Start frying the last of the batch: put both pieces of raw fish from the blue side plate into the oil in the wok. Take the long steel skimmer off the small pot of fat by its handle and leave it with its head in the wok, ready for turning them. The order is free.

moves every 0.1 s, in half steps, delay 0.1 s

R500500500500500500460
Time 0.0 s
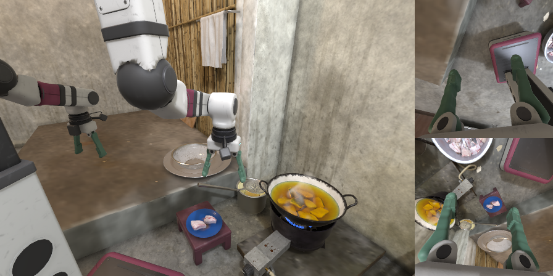C524 R510586377500600500404500529100e478508331 L387586419500600500596500471100e383507363

R501490512502496498500 L497486510502502498500
R502474532502488494500 L495464524506504496500
R505456554505480490500 L492444538510504493500
R506444572505474486500 L488430547512506491500
R506438580505472484500 L487420553514506491500
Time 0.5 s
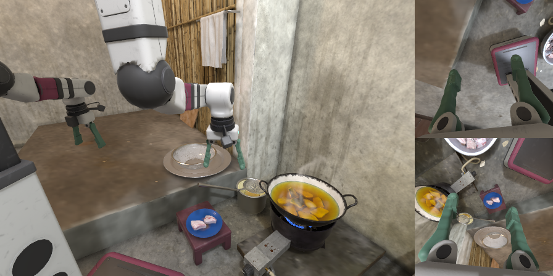C524 R511579386505600503402505518091e476508334 L386577425504600506595498468100e382508363

R508434583507470484500 L489418554514506491500
R508434581507470486500 L489418554515508489500
R506432580507470486500 L489416552515508489500
R504432580507470484500 L489414552514508491500
R504432580507470484500 L489414550514508491500
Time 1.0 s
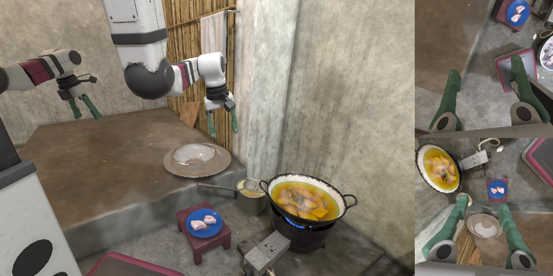C524 R513560409517598513402519490060e474508347 L382553439514597520592494461100e374509367

R504432580507470484500 L491414550514508491500
R504430578507470484500 L494414548514508491500
R502430578507470484500 L494412546516508491500
R502430580507470482500 L494412544516508491500
R500430578507470482500 L496412544516508493500
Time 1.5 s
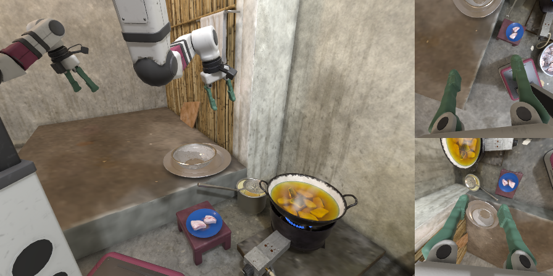C524 R514541431526593525413534465060e474504362 L380529453524591533588494453100e359507379

R498430578507470484500 L498410544514508493500
R500430578507468482500 L500410542514508493500
R500430580507468482500 L500410540516508493500
R496430578507470482500 L500410538516508493500
R496428578507470482500 L500408538516508493500
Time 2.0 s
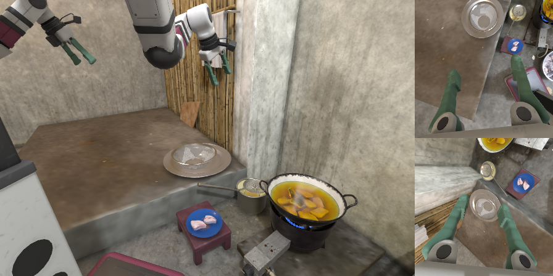C524 R513522453532586539434550444060e475497377 L380504464532584544584496446100e341496395

R494426578507468482500 L500406536516506493500
R494426576507468482500 L500408536514506493500
R494426576507468480500 L500420532512506495500
R492426576507468480500 L501436524512506495500
R492428576507468482500 L501460514
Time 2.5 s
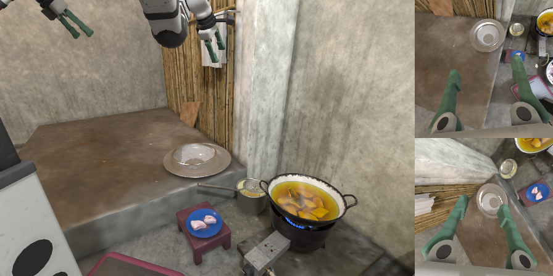C524 R512501475532578554464563431060e478485391 L379480474539576552581499441100e325476407

R492426574507468482500 L502484506
R493436562507472484500
R494452546505480488500 L500500500
R497472528504488492500
R499488510
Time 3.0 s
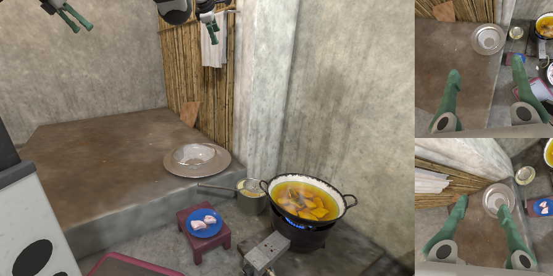C524 R510485492528571565491569428060e481472402 L380477475540575553580500440100e322471408

hold
hold
hold
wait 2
R498504500 L500504500
R498510500e500510500 L500510500e500512500
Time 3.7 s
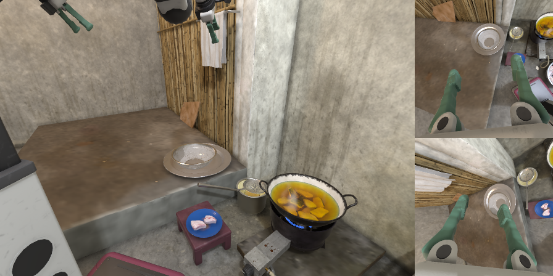C524 R510484492528570566492570429060e481471402 L380477475540574553580500440100e322471408

R500516500e502518500 L500516500e498518500
R502522500e502524500 L500522500e498522500
R502528500e502528500 L500528500e500528500
R500534500e500534500 L500534500e500536500
R500540500e500540500 L500540500e502542500
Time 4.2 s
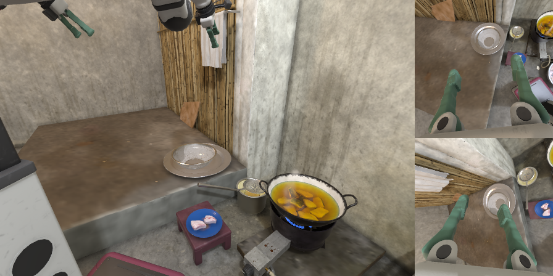C524 R510489492528570566492570429060e481476402 L380482475540574553580500440100e322476408

R500544500e500542500 L500546500e502546498
R500550500e498544498 L500550500e504552496
R500548500e498544498 L502546498e504548496
R500542498e500540500 L500540498e500542500
R500536498e500538500 L500536500e498538500
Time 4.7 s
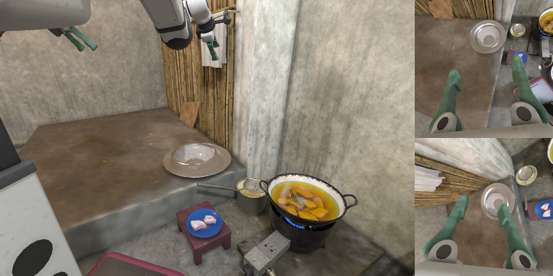C524 R510502492528570566492570429060e481488402 L380495475540574553580500440100e323489408

R500536498e500538500 L500538500e500538500
R500540500e500538500 L500540500e500540500
R500538500e500538500 L500538500e498538500
R500538500e500538500 L500538500e500538500
R500538500e500538500 L500536500e500538500
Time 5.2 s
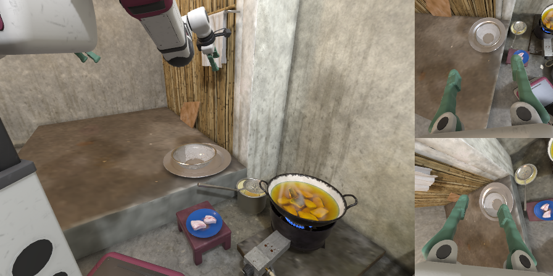C524 R510513492528570566492570429060e481499402 L380506475540574553580500440100e323500408

R500538500e500538500 L500536500e500536500
R500536500e500538500 L500536500e498536500
R500538500e500540500 L500540500e500540500
R500540500e500540500 L500540500e500542500
R500538500e500540500 L500538498e500540500
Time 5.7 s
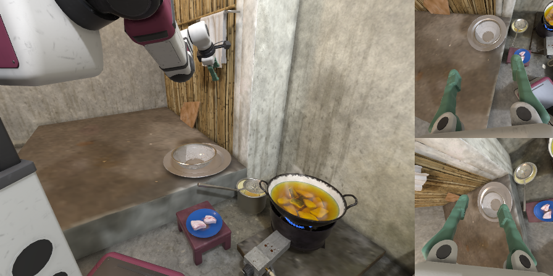C524 R510524492528570566492570429060e481509402 L380516475540574553580500440100e323511408

R500538498e500538500 L500538498e498538500
R500538498e500538500 L500538500e500538500
R500538500e500538500 L500538500e500538500
R500538500e500538500 L500538500e500540500
R500538500e500538500 L500538500e500538500
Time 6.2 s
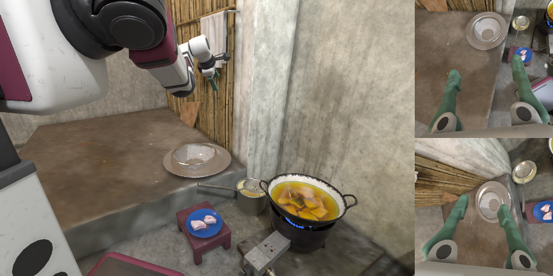C524 R510535492528570566492570429060e481520402 L380527475540574553580500440100e323522408

R500538500e500538500 L500538500e500538500
R500538500e500538500 L500538500e500538500
R500538500e500538500 L500536500e500538500
R500536500e500538500 L500536500e500538500
R500536498e502538500 L500536498e500538500
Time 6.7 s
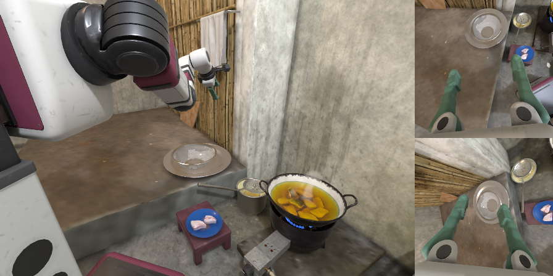C524 R510545492528570566492570429060e480531402 L380538475540574553580500440100e323532408

R500536500e502538500 L500536498e500538500
R500540500e500538500 L500540500e500540500
R500538500e502538500 L500538500e500538500
R500538500e500538500 L500538500e500538500
R500538500e500540500 L500538500e500540500
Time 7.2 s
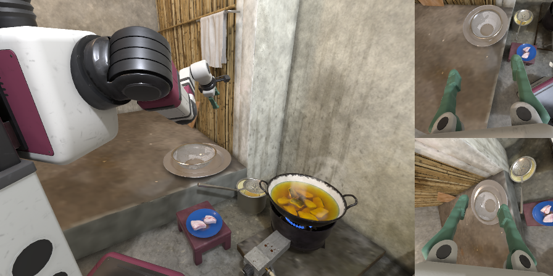C524 R510556492528570566492570429060e480542402 L380549475540574553580500440100e323543408

R500540498e502540500 L500538500e500540500
R500538500e502538500 L500538500e500538500
R500536500e502536500 L500536500e500538500
R500536500e502538500 L500538500e500538500
R500540500e500540500 L500540500e500540500
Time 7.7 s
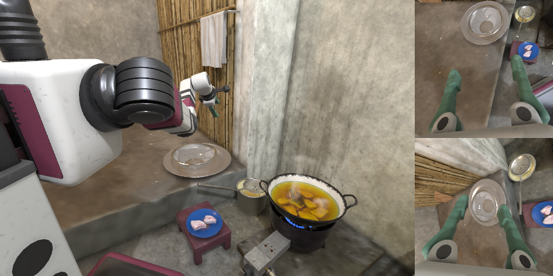C524 R510567492528570566492570429060e480552402 L380559475540574553580500440100e323554408

R500540500e500540500 L500540500e500540500
R500538500e502538500 L500538500e498538500
R500538498e502540500 L500536498e498538500
R500536498e502538500 L500534498e498536502
R500530500e502534502 L500532500e498532502
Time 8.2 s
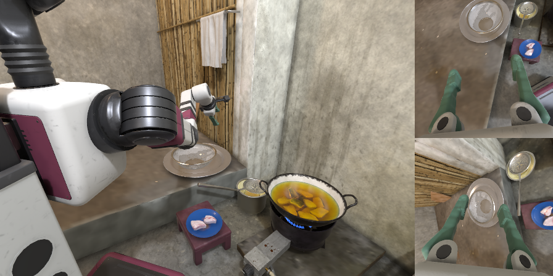C524 R510578492528570566492570429060e481564402 L380570475540574553580500440100e323565408

R500524500e502530504 L500526500e496526504
R500518500e502522502 L500518500e498518502
R500510500e502512500 L502510500e500512500
R500504500 L500504500
hold
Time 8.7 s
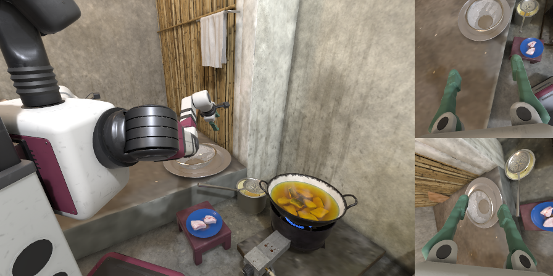C524 R510584492528570566492570429060e481571402 L380576475540574553580500440100e322571408

R500502500
hold
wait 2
R500502500 L500504498
R500508500e500508500 L500508498e500510500
R500516500e500518500 L500514500e500516502
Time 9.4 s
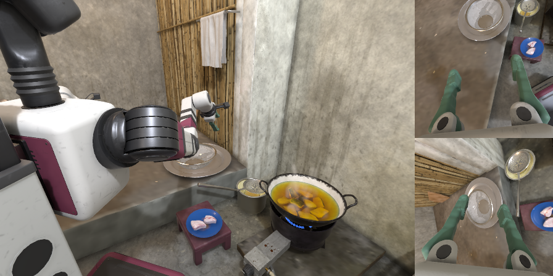C524 R510584492528570566492570429060e481571402 L380577475540574553580500440100e322571408

R500522500e502524500 L500522500e500522502
R500526500e502526500 L500528500e500528500
R500532500e500532500 L500532500e500534500
R500538500e500538500 L500538500e500540500
R500544500e500542500 L500544500e502546498
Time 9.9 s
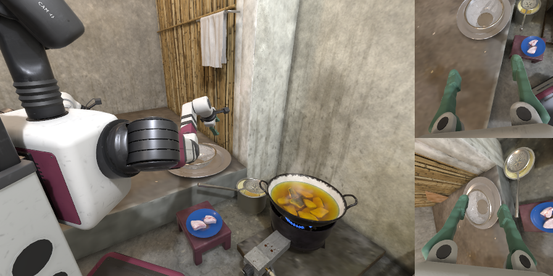C524 R510591492528570566492570429060e481577402 L380583475540574553580500440100e322578408

R500550500e500544498 L500550500e504550496
R500550500e500544498 L500548500e504550496
R500542498e500540500 L500542500e502542500
R500536498e500538500 L500538500e500538500
R500536500e500538500 L500536500e500538500
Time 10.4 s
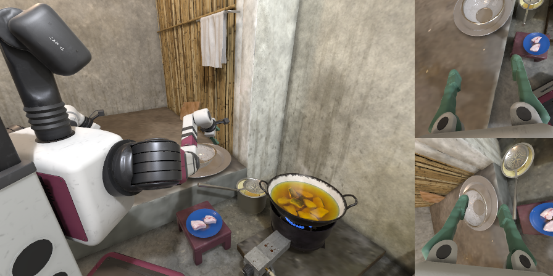C524 R510604492528570566492570429060e481589402 L380596475540574553580500440100e323591408

R500540500e500538500 L500538500e500540500
R500538500e502538500 L500538500e500538500
R500538500e502538500 L500538500e500540500
R500538500e502538500 L500536500e500538500
R500536500e502538500 L500536500e500536500
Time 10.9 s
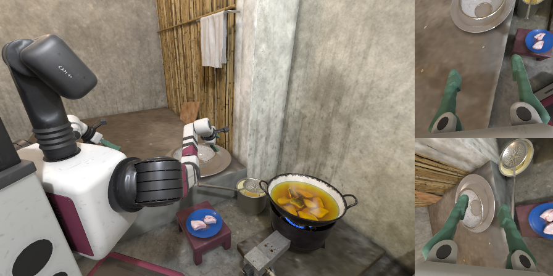C524 R509614492528570566492570429060e480600402 L380607475540574553580500440100e323601408

R500536500e502538500 L500536500e498538500
R500540500e502540500 L500540500e500542500
R502540500e502540500 L500540500e500542500
R500542498e500542500 L500542498e500544498
R500540498e500540500 L500542498e500542498
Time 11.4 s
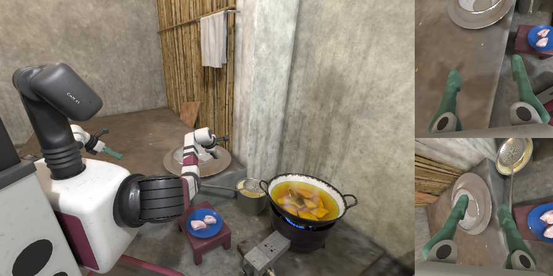C524 R510625492528570566492570429060e481611402 L380618475540574553580500440100e323612408

R500540500e500540500 L500540500e500540500
R500540500e500540500 L500538500e500538502
R500538500e500538500 L500538500e500538500
R500538500e500538500 L500538500e500538500
R500538500e500538500 L500538500e500538500
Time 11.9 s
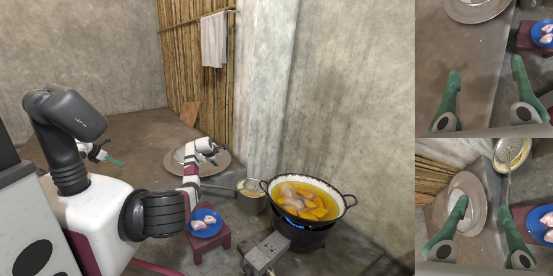C524 R510636492528570566492570429060e481622402 L380629475540574553580500440100e323623408

R500538500e500538500 L500538500e500538500
R500538500e500538500 L500536500e500538500
R500538500e500538500 L500536500e500538500
R500538500e500538500 L500536500e500538500
R500536500e500538500 L500536500e500538500
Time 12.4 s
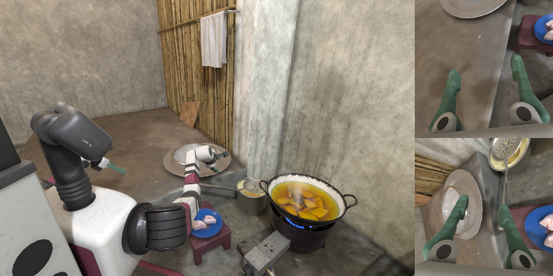C524 R510647492528570566492570429060e481633402 L380640475540574553580500440100e323634408

R500536500e502538502 L500536500e498536500
R500538500e502540500 L500540500e498540500
R500540500e500540500 L500540500e500542500
R500540500e500540500 L500540500e500542500
R500542500e500540500 L500542500e500544498
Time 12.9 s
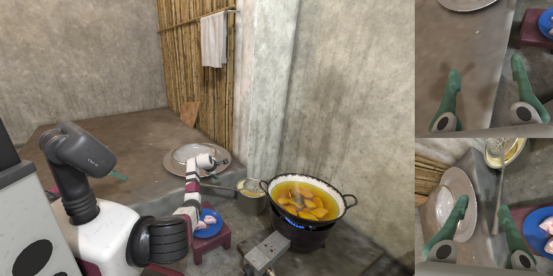C524 R510658492528570566492570429060e481644402 L380650475540574553580500440100e323645408

R500540500e500540500 L500542500e500542498
R500540500e500540500 L500540500e500540500
R500538500e500540500 L500538500e500540500
R500538500e500540500 L500538500e500538500
R500538500e500540500 L500538500e498538500
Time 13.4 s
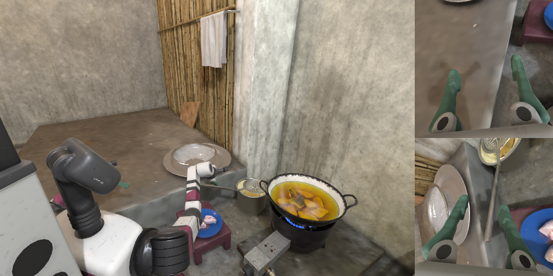C524 R510669492528570566492570429060e481655402 L380662475540574553580500440100e323656408

R500540500e500540500 L500540500e500542500
R500540500e500540500 L500540500e500542500
R500536498e502538500 L500536498e498536500
R500530498e502536502 L500530498e496530502
R500524500e502530502 L500524500e496524504
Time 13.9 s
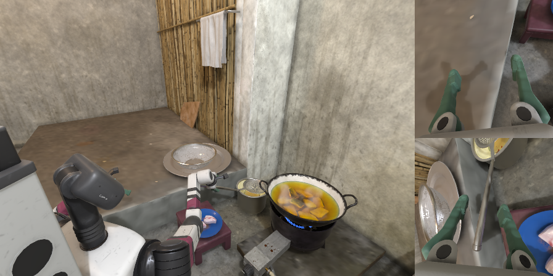C524 R510680492528570566492570429060e481666402 L380673475540574553580500440100e323667408

R500516502e502520502 L500516500e498518504
R500510500e502510502 L500510500e500510500
hold
R500502500
hold
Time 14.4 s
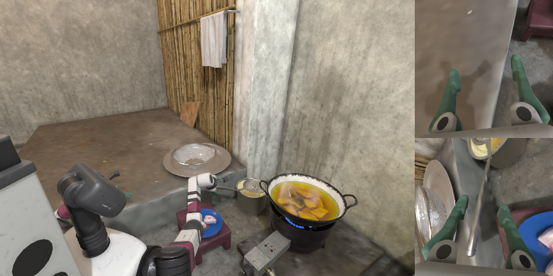C524 R510684492528570566492570429060e481671402 L380677475540574553580500440100e322671408

hold
R495516520504500502492
R490532542508500502500
R485540551508502502500
R481538549506502502500
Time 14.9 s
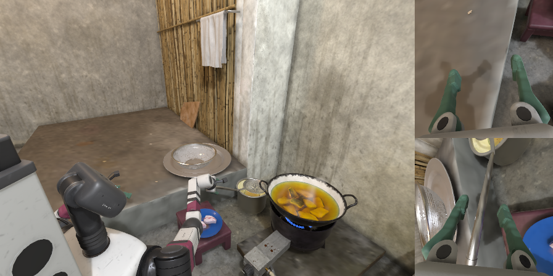C524 R508689498528568568491572431060e480669404 L380677475540574553580500440100e322671408

R480532539
R483522529
R489510515
hold
R500502500502500500500
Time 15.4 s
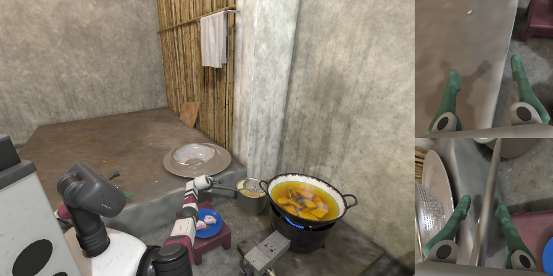C524 R504695506528567569490573433052e476658409 L380677475540574553580500440100e322671408

R500502500502500500460
R500500500500500500460
R500498500500500500460
R500500500500500500460
R500502500500500500460
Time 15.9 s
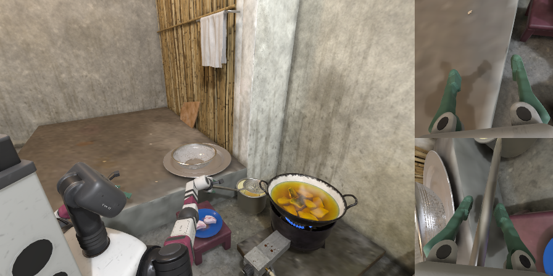C524 R504695506528567569490574433040e476658409 L380677475540574553580500440100e322671408

R500500500500500500464
hold
hold
hold
hold
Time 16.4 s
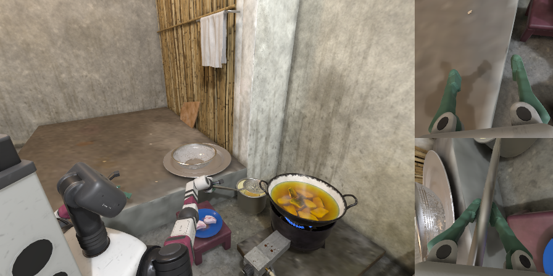C524 R504695506528567569490574433010e476659409 L380677475540574553580500440100e322671408

hold
hold
hold
hold
hold
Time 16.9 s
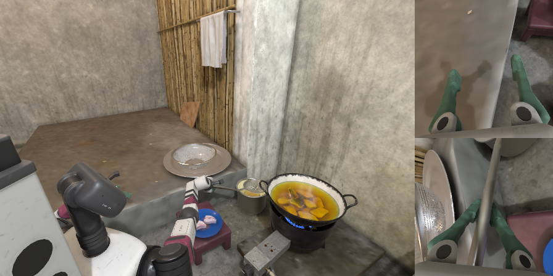C524 R504695506527567569489573433008e476658409 L380677475540574553580500440100e322671408

hold
R500496500
hold
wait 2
L500498500
R500492498 L500492500
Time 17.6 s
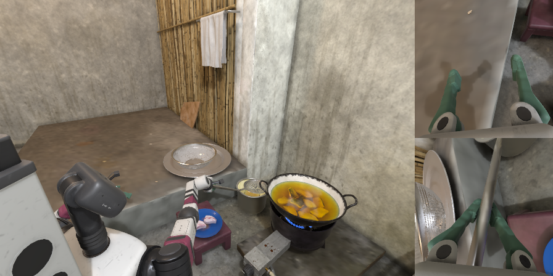C524 R504695506527567569489573433007e476658409 L380677475540574553580500440100e322671408

R500478498e500488498 L500480500e500482500
R502464500e500466500 L500466500e502468498
R502452500e500458500 L500454500e500456500
R500444500e500464498 L500448500e496448504
R500452500e498466498 L500454498e496454502
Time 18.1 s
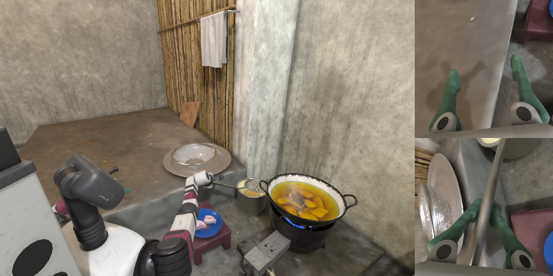C524 R504686506527568569488573433006e476652409 L380668475540574553580500440100e322664409

R500460500502500496500e498466498 L500462498e498462498
R500458500e500464498 L500460500e500460498
R500454500e500460500 L500458500e500460500
R500454500500500496500e500460500 L500458500e500458500
R500458500e500462500 L500460500e500460500
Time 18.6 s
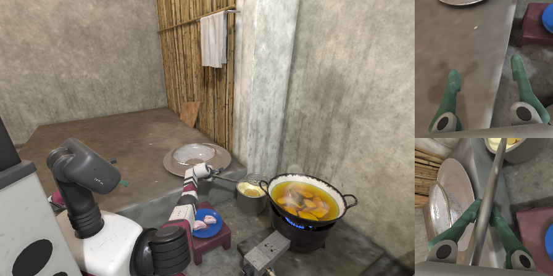C524 R504674506527567569489573433006e476641409 L380656475540574553580500440100e321652409

R500458500e500462500 L500460500e500462500
R500462500e500462498 L500462500e500464498
R500460500e500462498 L500460500e500462498
R500462500e500462498 L500464498e500464496
R500472500e500464498 L500474498e504474494
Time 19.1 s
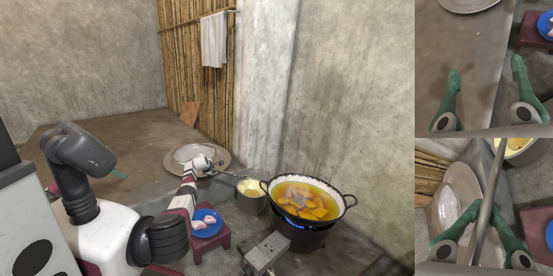C524 R504663506527567569489573433006e476630409 L380645475540574553580500440100e322641409

R500486500e500480500 L500488500
hold
hold
hold
hold
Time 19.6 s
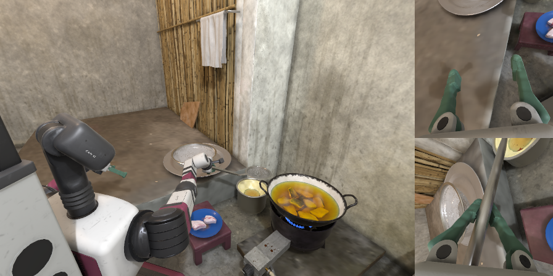C524 R504661506527567569489573433006e476625409 L380643475540575553580500440100e322637408

R508478492502496496500
R515458483502492494500
R523442471500488494500
R528432465500486494500
R532430458500484494500
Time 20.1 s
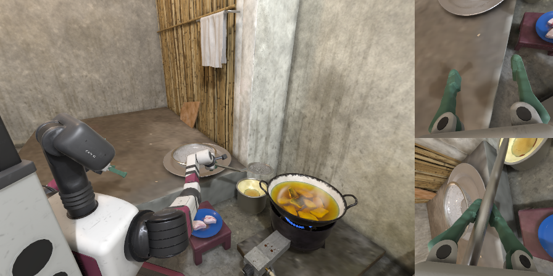C524 R508652502523566571495574433006e480631406 L380643475540574553580500440100e322637408

R532430452500486494500
R535432448500486494500
R537438444500486494500
R539446440498488496500
R541450438498490496500
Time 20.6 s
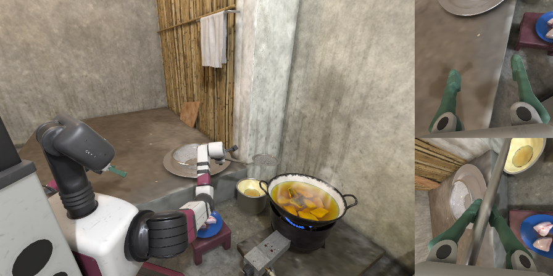C524 R517634487514566574506574433006e493635401 L380643475540574553580500440100e322637408

R543456434498490496500
R545462432498492498500
R548468430498492498500
R548472428498492500500
R548476426498492500500
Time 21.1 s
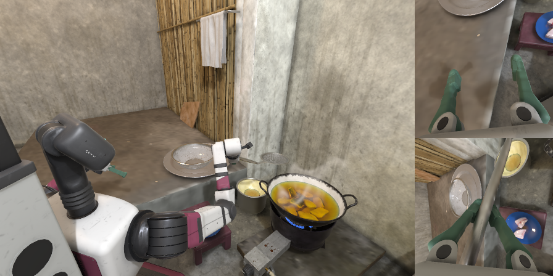C524 R529624469506567574512573432006e512634391 L380643475540574553580500440100e322637408

R548478426498490498500
R548480424498490498500
R548484424498492500500
R548486424498492500500
R548488424498492498500
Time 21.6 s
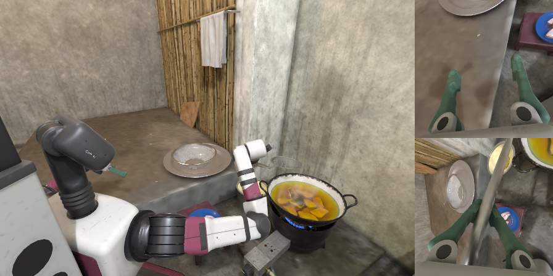C524 R542619449498569572516571432006e535625368 L380643475540574553580500440100e322637408

R550490422500492496500
R548492422500494496500
R548494424498494498500
R550494426498492498500
R556496429498494496500
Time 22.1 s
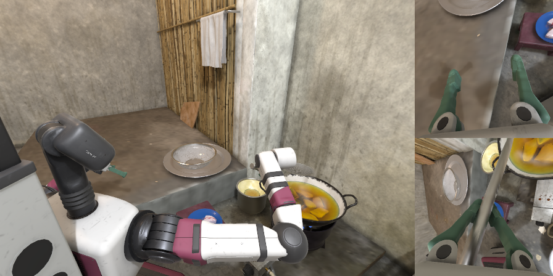C524 R555617428490570571522571433006e545603335 L380643475540574553580500440100e322637408

R558498431498496496500
R559500433496498496500
R559502435494496498500
R553510435492496502500
R543524438492496504500
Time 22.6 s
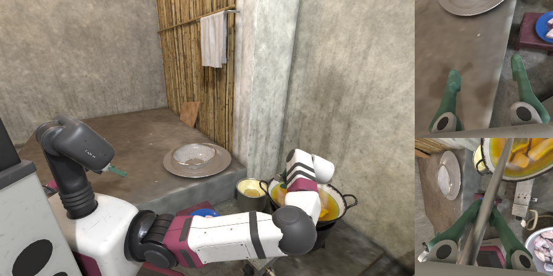C524 R571618409485572568525569432006e540580323 L380643475540574553580500440100e322637408

R530542453494498500500
R517558473
R509562484500500496500
R505560490504500496500
R504550492504500496500
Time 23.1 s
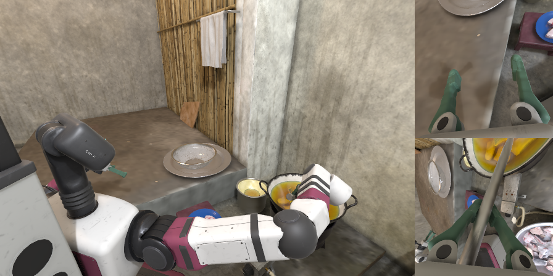C524 R577632399484574566526567431006e540581322 L380643475540574553580500440100e322637408

R504538494502500496500
R502520498
hold
hold
hold
hold
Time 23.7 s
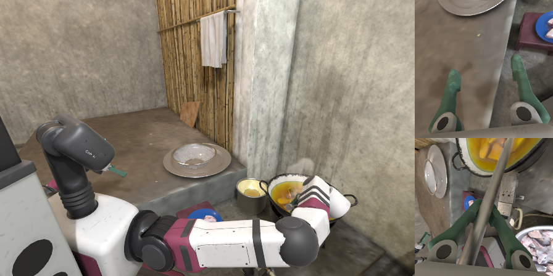C524 R577639398485573566526568431005e541585321 L380643475540574553580500440100e322637408

hold
hold
R504498504
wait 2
R500498502504500498500
hold
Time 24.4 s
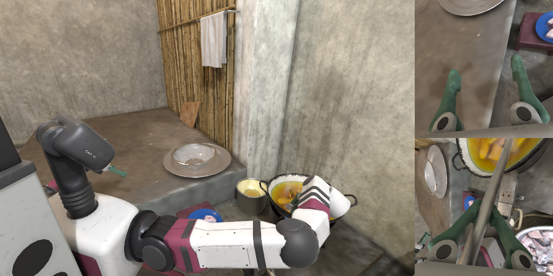C524 R578639398485573566527568431006e541586321 L380643475540574553580500440100e322637408

R502506500502498496500
R504520498502494494500
R502530498502490494500
R502534500504492494500
R502532500504494494500
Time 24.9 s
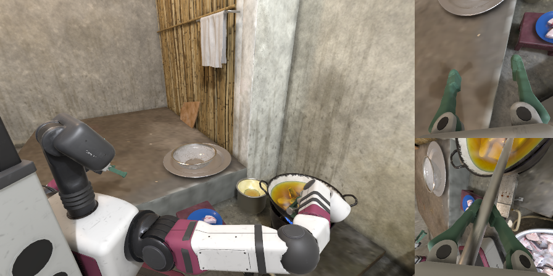C524 R578643398483573566531568433006e542591320 L380643475540574553580500440100e322637408

R502530498
R502524500
R502520502
R500514502
R500506500
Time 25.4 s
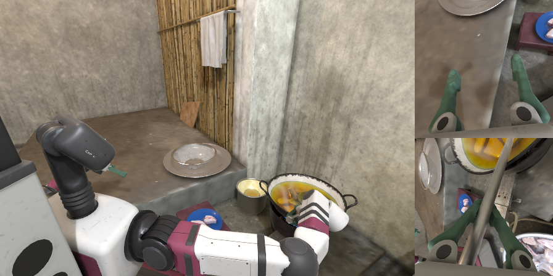C524 R578651398483572567534568435005e543599320 L380643475540574553580500440100e322637408

R500502498500498500500
hold
hold
hold
hold
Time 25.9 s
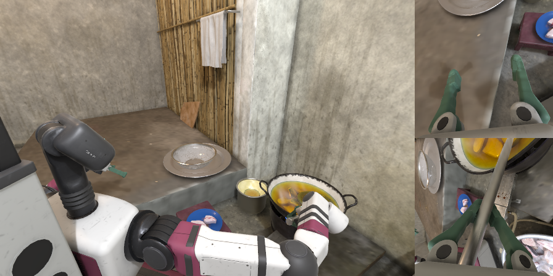C524 R578652398482572567534568435005e543600320 L380643475540574553580500440100e322637408

hold
R498500498
hold
hold
hold
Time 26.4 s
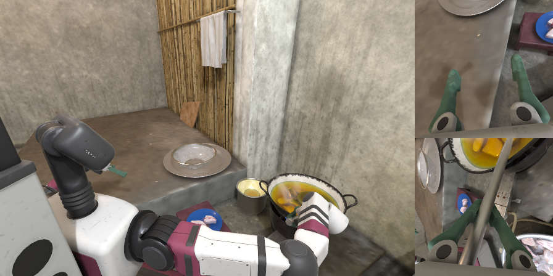C524 R578653398482572567534568435005e543600320 L380643475540574553580500440100e322637408

R500500502500500502540
R500500502500500502540
R500500500500500500540
R498498498500500500540
R498498500500500500540
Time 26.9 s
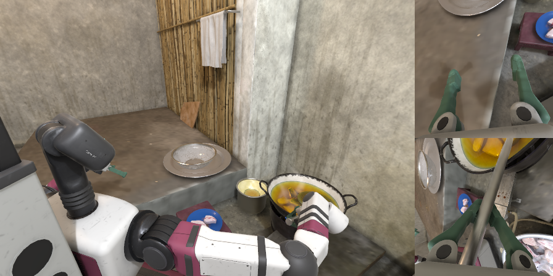C524 R578653398482572567533568435007e543600320 L380643475540574553580500440100e322637408

R500500500500500500540
R500500500500500500540
R500500500500500500534
hold
hold
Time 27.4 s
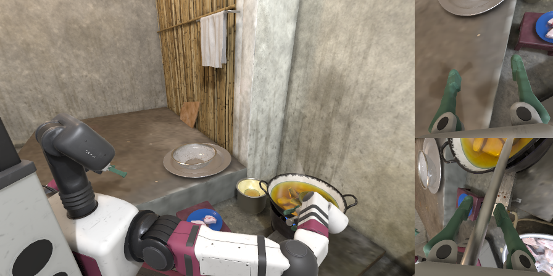C524 R578653398482572567533568435048e543600320 L380643475540574553580500440100e322637408

hold
hold
hold
hold
R520484493
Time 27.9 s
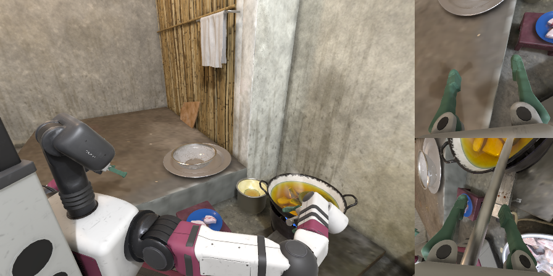C524 R578653398482572567533568435064e543600320 L380643475540574553580500440100e322637408

R543466488
R554450493498498498500
R554440505494500496500
R528436533486500493500
R499442564480500491500
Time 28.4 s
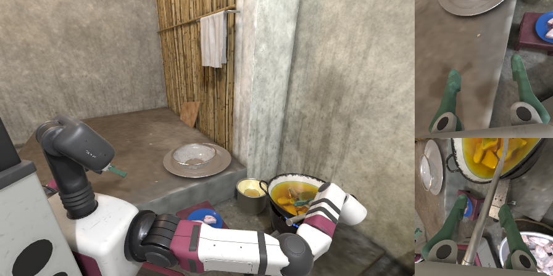C524 R589642397483574565535567434064e545603328 L380643475540574553580500440100e322637408

R476460581478502493500
R460482586480502495500
R448508583482500495500
R440530575482500497500
R437544567484500499500
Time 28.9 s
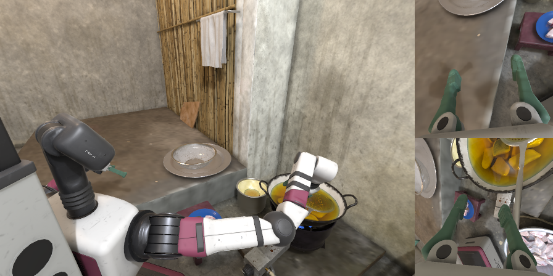C524 R581634417487586550538551423064e544609351 L379643475540574553580500440100e322637408

R435552561484500499518
R433556557486500501500
R433558553486500501500
R432560547486502499500
R430562541488502499500
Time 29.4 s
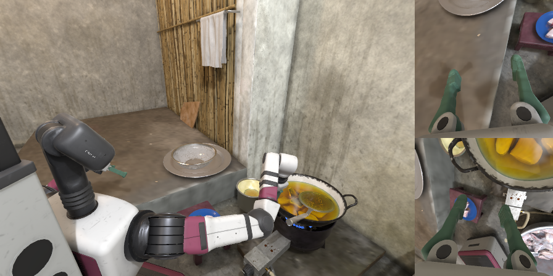C524 R563649434487592536538538416068e536624368 L380643475540574553580500440100e322637409

R430566535490502501500
R428566532490502501500
R426566532490500499500
R424566528488500499500
R423564524488502499500
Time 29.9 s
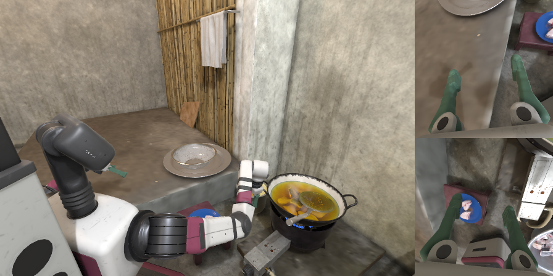C524 R543667444488596527536529412082e522638379 L380643475540574553580500440100e322637409

R421560522490502499500
R417558520488502499500
R415554516488502499500
R411550512488502497500
R410548507486502497500
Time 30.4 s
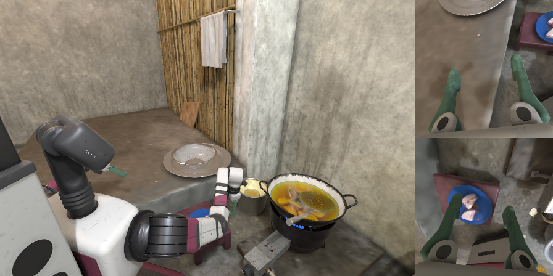C524 R520684449488598516535519408082e502648387 L380643475540575553580500440100e322637408

R408546505486502497500
R408544503486502497500
R408542499486502499500
R412538500488502499500
R428532498490502497500
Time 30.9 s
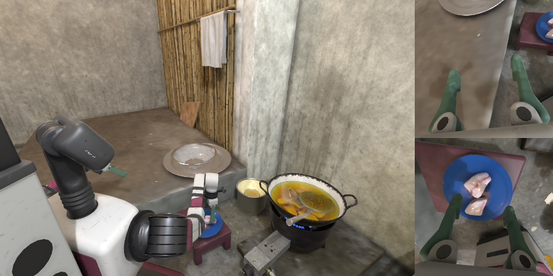C524 R494697451491600502533505406082e481651392 L380643475540574553580500440100e322637409

R448522497494500498500
R474510499498500500500
R492504500
hold
hold
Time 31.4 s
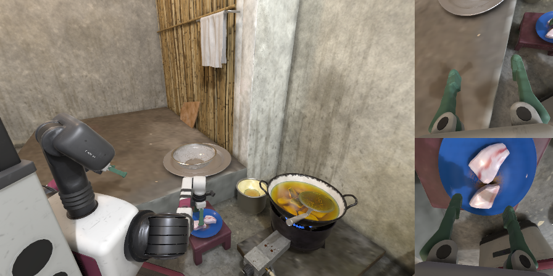C524 R483702450492600497532500405082e472651392 L380643475540574553580500440100e322637408

R498514500500506500500
R494528500500514500500
R490542499500514500500
R492548500500510500500
R494544500500506500500
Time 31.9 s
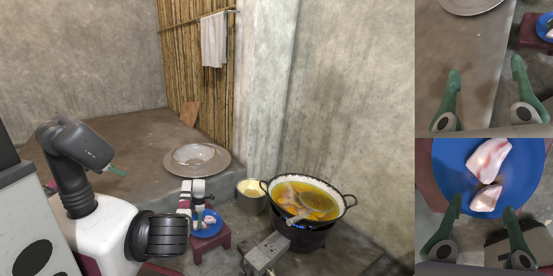C524 R481708450492600498525500403082e472651392 L380643475540574553580500440100e322637408

R496532500
R498516500
R500504500
hold
R500502500500500500460
R500502500500500500460
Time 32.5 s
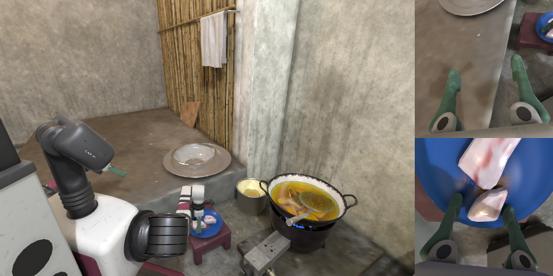C524 R480715450492600498522500403082e471651392 L380643475540574553580500440100e322637408

R500502500502500500460
hold
hold
R500502500500500500460
hold
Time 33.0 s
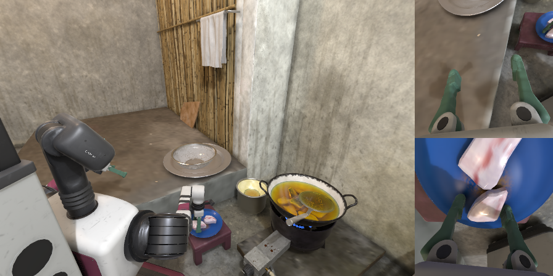C524 R480715450492600498522500403068e471651392 L380643475540574553580500440100e322637408

hold
R500500500
hold
hold
hold
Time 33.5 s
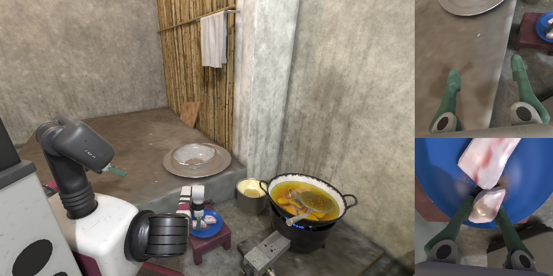C524 R480715450492600498522500403038e471651392 L380643475540574553580500440100e322637408

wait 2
R500480500
R500460500
R500454500
R500458500
R500474500
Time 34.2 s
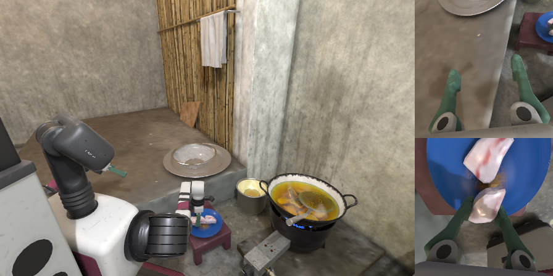C524 R480707450492600499522500403038e471652391 L380643475540574553580500440100e322637408

hold
hold
R522484503502498496500
R546468506505494490500
R566454509507492486500
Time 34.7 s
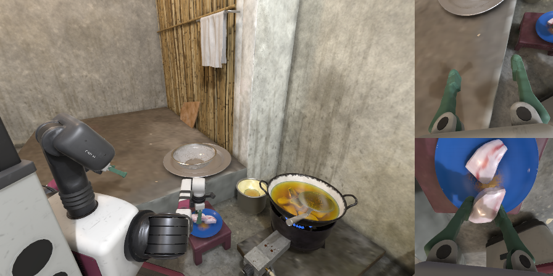C524 R484703451494600500524501403038e472652392 L380643475540574553580500440100e322637408

R582444510507492482500
R588440508509490480500
R588440508509490480500
R588438508507490480500
R588436508507490480500
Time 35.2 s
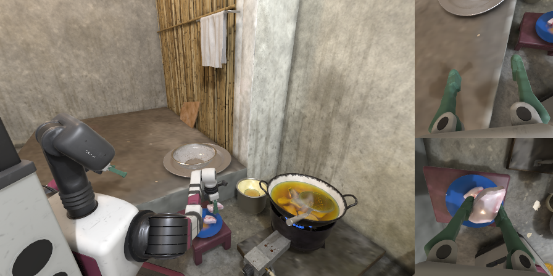C524 R506687453511599508533504406038e481650393 L380643475540574553580500440100e322637408

R588436504509490480500
R586436502509490480500
R584434500509492480500
R582432498509492482500
R580432494507490482500
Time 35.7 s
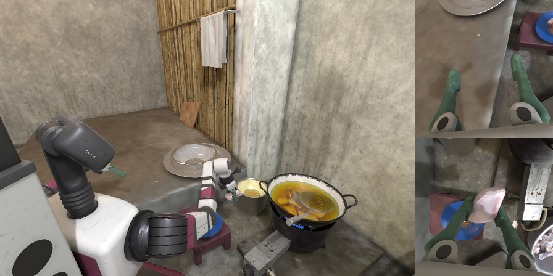C524 R530669454527595517542505409038e494645394 L380643475540574553580500440100e322637408

R581432490507490482500
R581434484507490482500
R583438480507490482500
R589452480507492484500
R597470483505492486500
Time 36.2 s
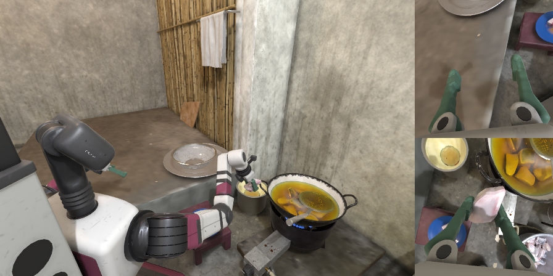C524 R553651450540588527551503414038e509638391 L380643475540574553580500440100e322637408

R603488491505490486500
R602504497507490484500
R602520499509490484500
R598532501509492486500
R582544504507494488500
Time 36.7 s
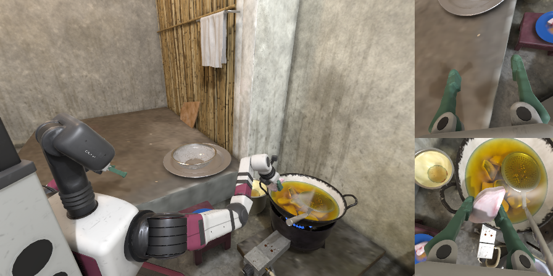C524 R582652449548580535559501419038e521632384 L380643475540574553580500440100e322637408

R562554505506494490500
R536560506
R516560507
R502550506
R498538502
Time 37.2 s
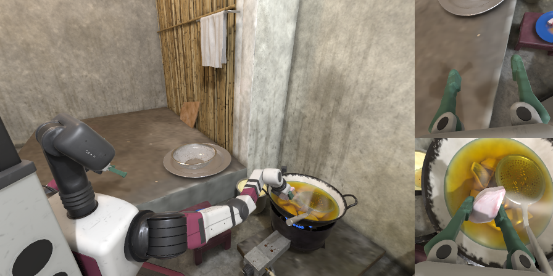C524 R594666450550577539562500421038e522628386 L380643475540574553580500440100e322637408

R498524500
hold
hold
hold
R500500500500500500507
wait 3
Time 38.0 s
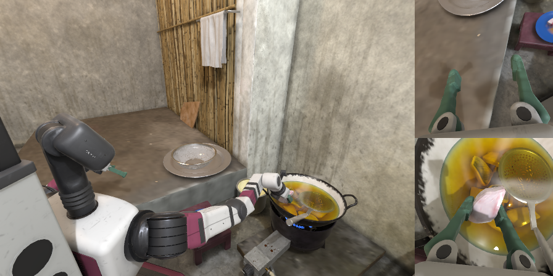C524 R594671450551577540562500421038e521629387 L380643475540574553580500440100e322637408

hold
hold
R500498500500500500518
hold
R500500500
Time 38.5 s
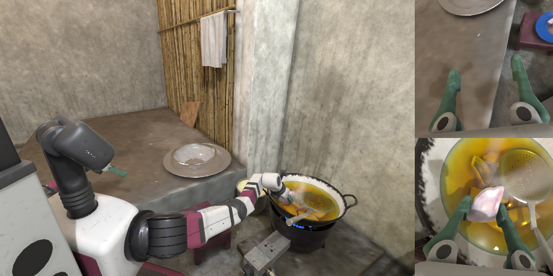C524 R594671450550577540562500421050e521629387 L380643475540574553580500440100e322637408

hold
hold
hold
hold
hold
R496474498
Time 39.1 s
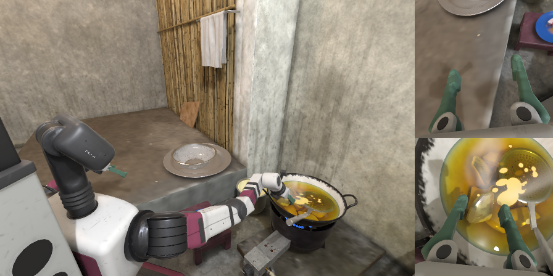C524 R594671450551577540562500421063e521629387 L380643475540574553580500440100e322637408

R490448494
R479430487
R465426484498502504500
R439440477494504510500
R415464472491504512500
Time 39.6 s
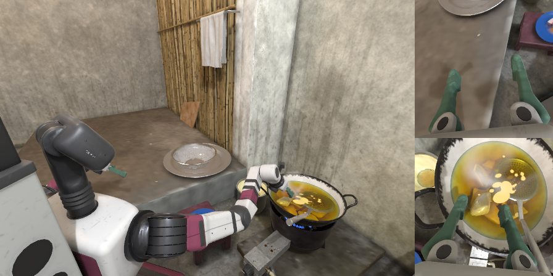C524 R589657448550577539561500421063e524632381 L380643475540574553580500440100e322637408

R403488473491506514500
R399506483491506516524
R400526497491506516500
R405546509491506516500
R411556518489506515500
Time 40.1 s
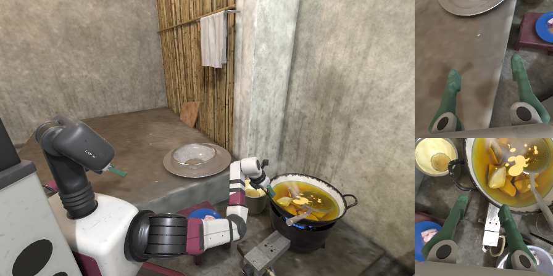C524 R563654443543585531557502418064e518642379 L380643475540574553580500440100e322637408

R413560522489508513500
R413562524491508514500
R415562522493506514500
R417562522493506512500
R417562522491506512500
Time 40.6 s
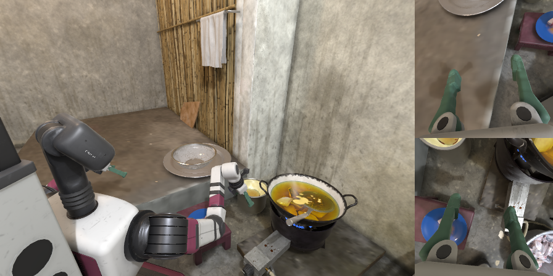C524 R539671448533592522551502414087e500649387 L380643475540574553580500440100e322637408

R417560522491504512500
R417558522493504512500
R415560522495506512500
R415560520493506512500
R417558516493506512500
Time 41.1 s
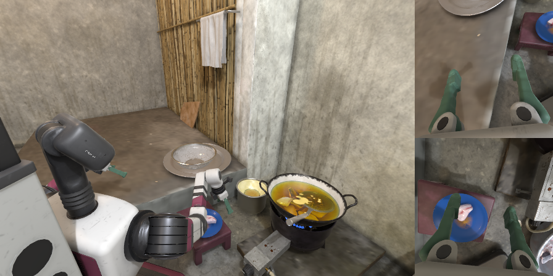C524 R516688454524596513546501411087e484651391 L380643475540574553580500440100e322637409

R419554514495506512500
R433544511498504508500
R452530508498502506500
R476516505
R494504502
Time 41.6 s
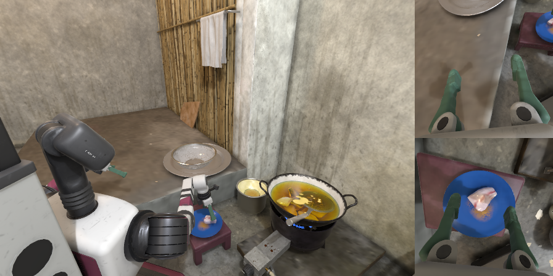C524 R496701457517598507542499409087e473648395 L380643475540574553580500440100e322637408

hold
hold
R504518502
R506536502
R508544502
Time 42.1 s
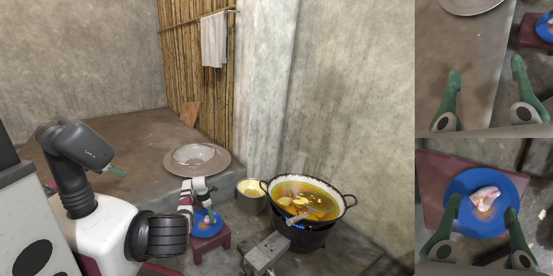C524 R496705458516598507542500409087e473648395 L380643475540574553580500440100e322637408

R508544504
R506538504
R506530502
R504516500
hold
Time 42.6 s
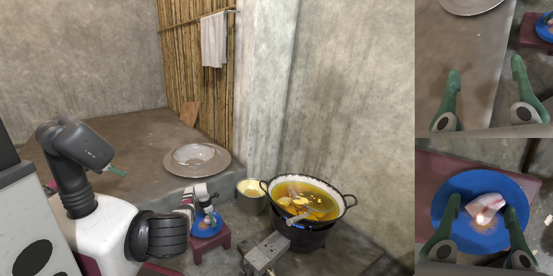C524 R498715459516598507542500409087e474644398 L380643475540574553580500440100e322637408

hold
R498500500500500500460
R500500500500500500460
R500500502500500500460
hold
R500500500
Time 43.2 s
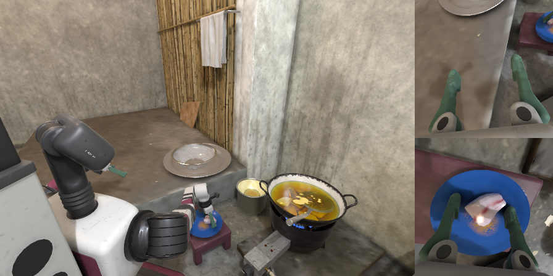C524 R498715459516598507542500409087e474644398 L380643475540574553580500440100e322637408

R500500500500500500460
R500500500500500500460
hold
hold
hold
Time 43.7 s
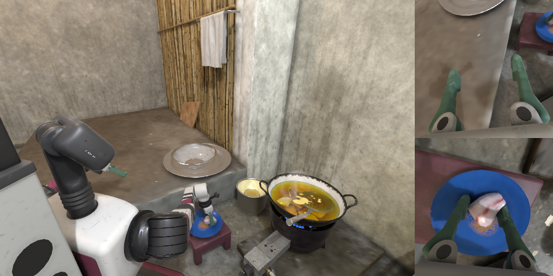C524 R498715459516598507542500409051e474644398 L380643475540574553580500440100e322637408

hold
hold
hold
hold
R500480500
R500458500
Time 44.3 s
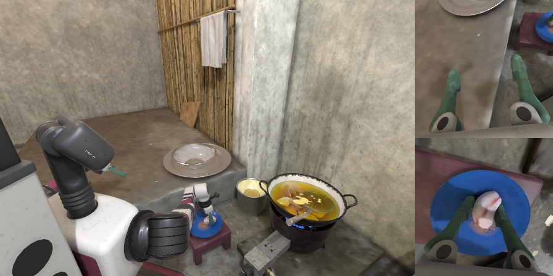C524 R498715459516598507542500409038e474644398 L380643475540574553580500440100e322637408

R500454500
R500460498
R500476498
R500492500
hold
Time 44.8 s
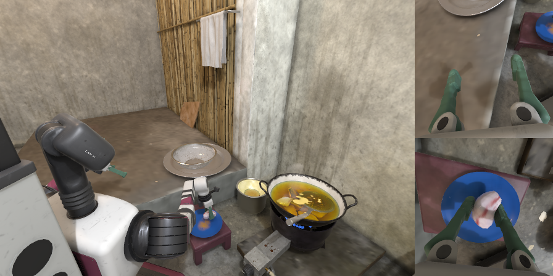C524 R498705459516598507542500409038e474647396 L380643475540574553580500440100e322637408

hold
R520482495502500498500
R545464490504502494500
R563452485505504490500
R577442482505504488500
R581438478507502488500
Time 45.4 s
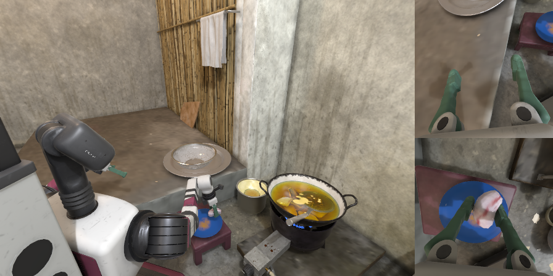C524 R506698457520597510541501409038e478650393 L380643475540574553580500440100e322637408

R579436478507502488500
R579434476507504488500
R579434474507504486500
R579434474507504486500
R577434474507502486500
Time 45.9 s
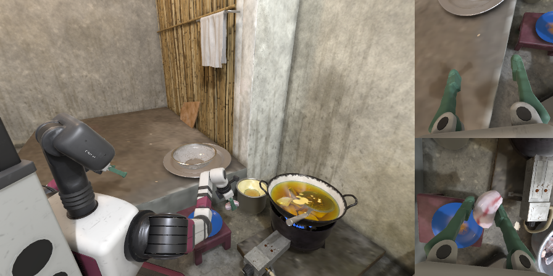C524 R529680450532593516538503408038e491651389 L380643475540574553580500440100e322637408

R577434474507502488500
R577434474507504488500
R579432478505504488500
R581432482503502490500
R583438482500504494500
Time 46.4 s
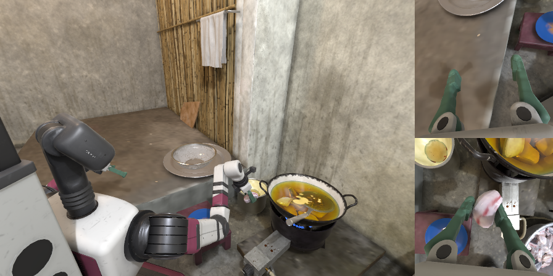C524 R551662443543588521536504407038e507646385 L380643475540574553580500440100e322637408

R587448482498504496500
R593466481498504498500
R597486477498504498500
R597508473498504498500
R593526473498504498500
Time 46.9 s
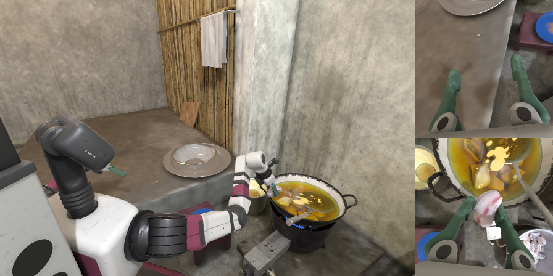C524 R576650438546587518533502406038e522632383 L380643475540574553580500440100e322637408

R579544478498502496500
R561556485
R536562494
R516560501500500498500
R504550504
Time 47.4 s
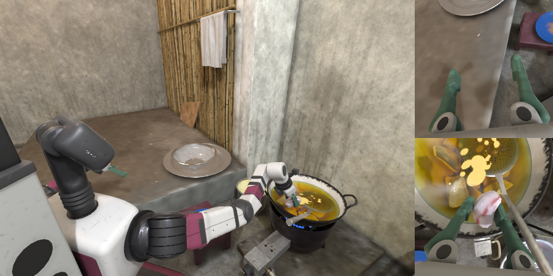C524 R595662433547587516531500405038e525627383 L380643475540574553580500440100e322637408

R500538504
R498522502
hold
hold
hold
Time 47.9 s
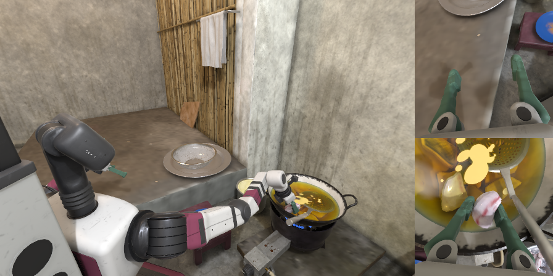C524 R596671433548587515531500405038e524628384 L380643475540574553580500440100e322637408

R500500500500500500510
hold
hold
hold
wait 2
R500500500500500500516
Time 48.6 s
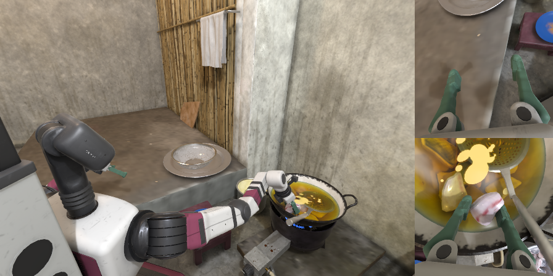C524 R596671433548587515531500405048e524628384 L380643475540574553580500440100e322637408

hold
hold
hold
hold
hold
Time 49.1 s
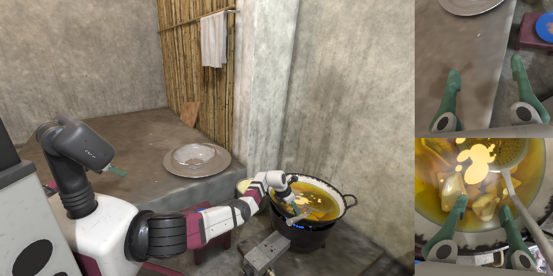C524 R596671433548587515531500405064e524628384 L380643475540574553580500440100e322637408

R496476500
R490452497
R480434497500500498500
R468430498502500498500
R448434501502500494500
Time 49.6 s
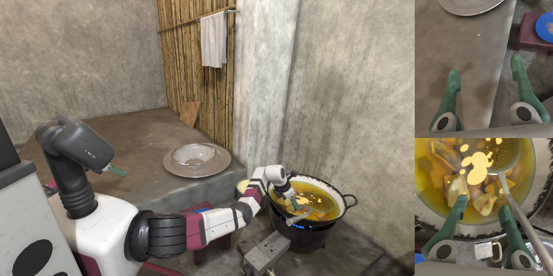C524 R593662433548586516531500405064e525629382 L380643475540574553580500440100e322637408

R430442506503500490500
R421452510503502490500
R421458510503502490500
R435468509502500492500
R454478506502500494500
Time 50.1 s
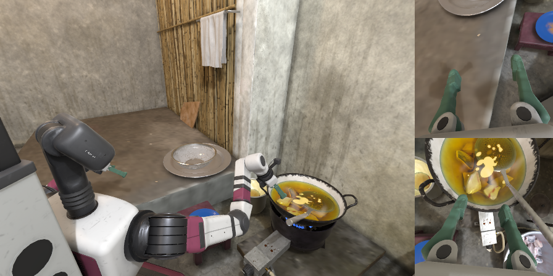C524 R575646435556581519531500405064e521637380 L380643475540574553580500440100e322637408

R476488503
hold
hold
R500500500
hold
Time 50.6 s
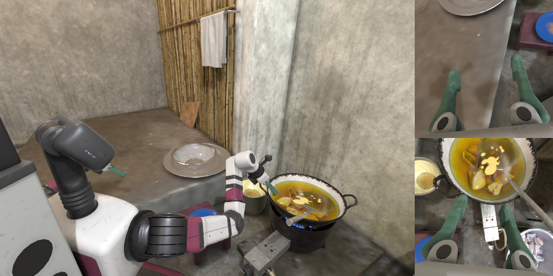C524 R569643436558579519531500405064e518639382 L380643475540574553580500440100e322637408

hold
hold
hold
hold
hold
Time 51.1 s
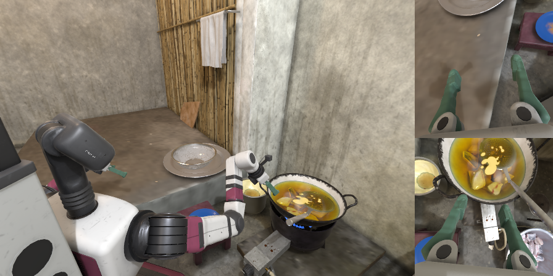C524 R569643436558579519531500405064e518639382 L380643475540574553580500440100e322637408

done
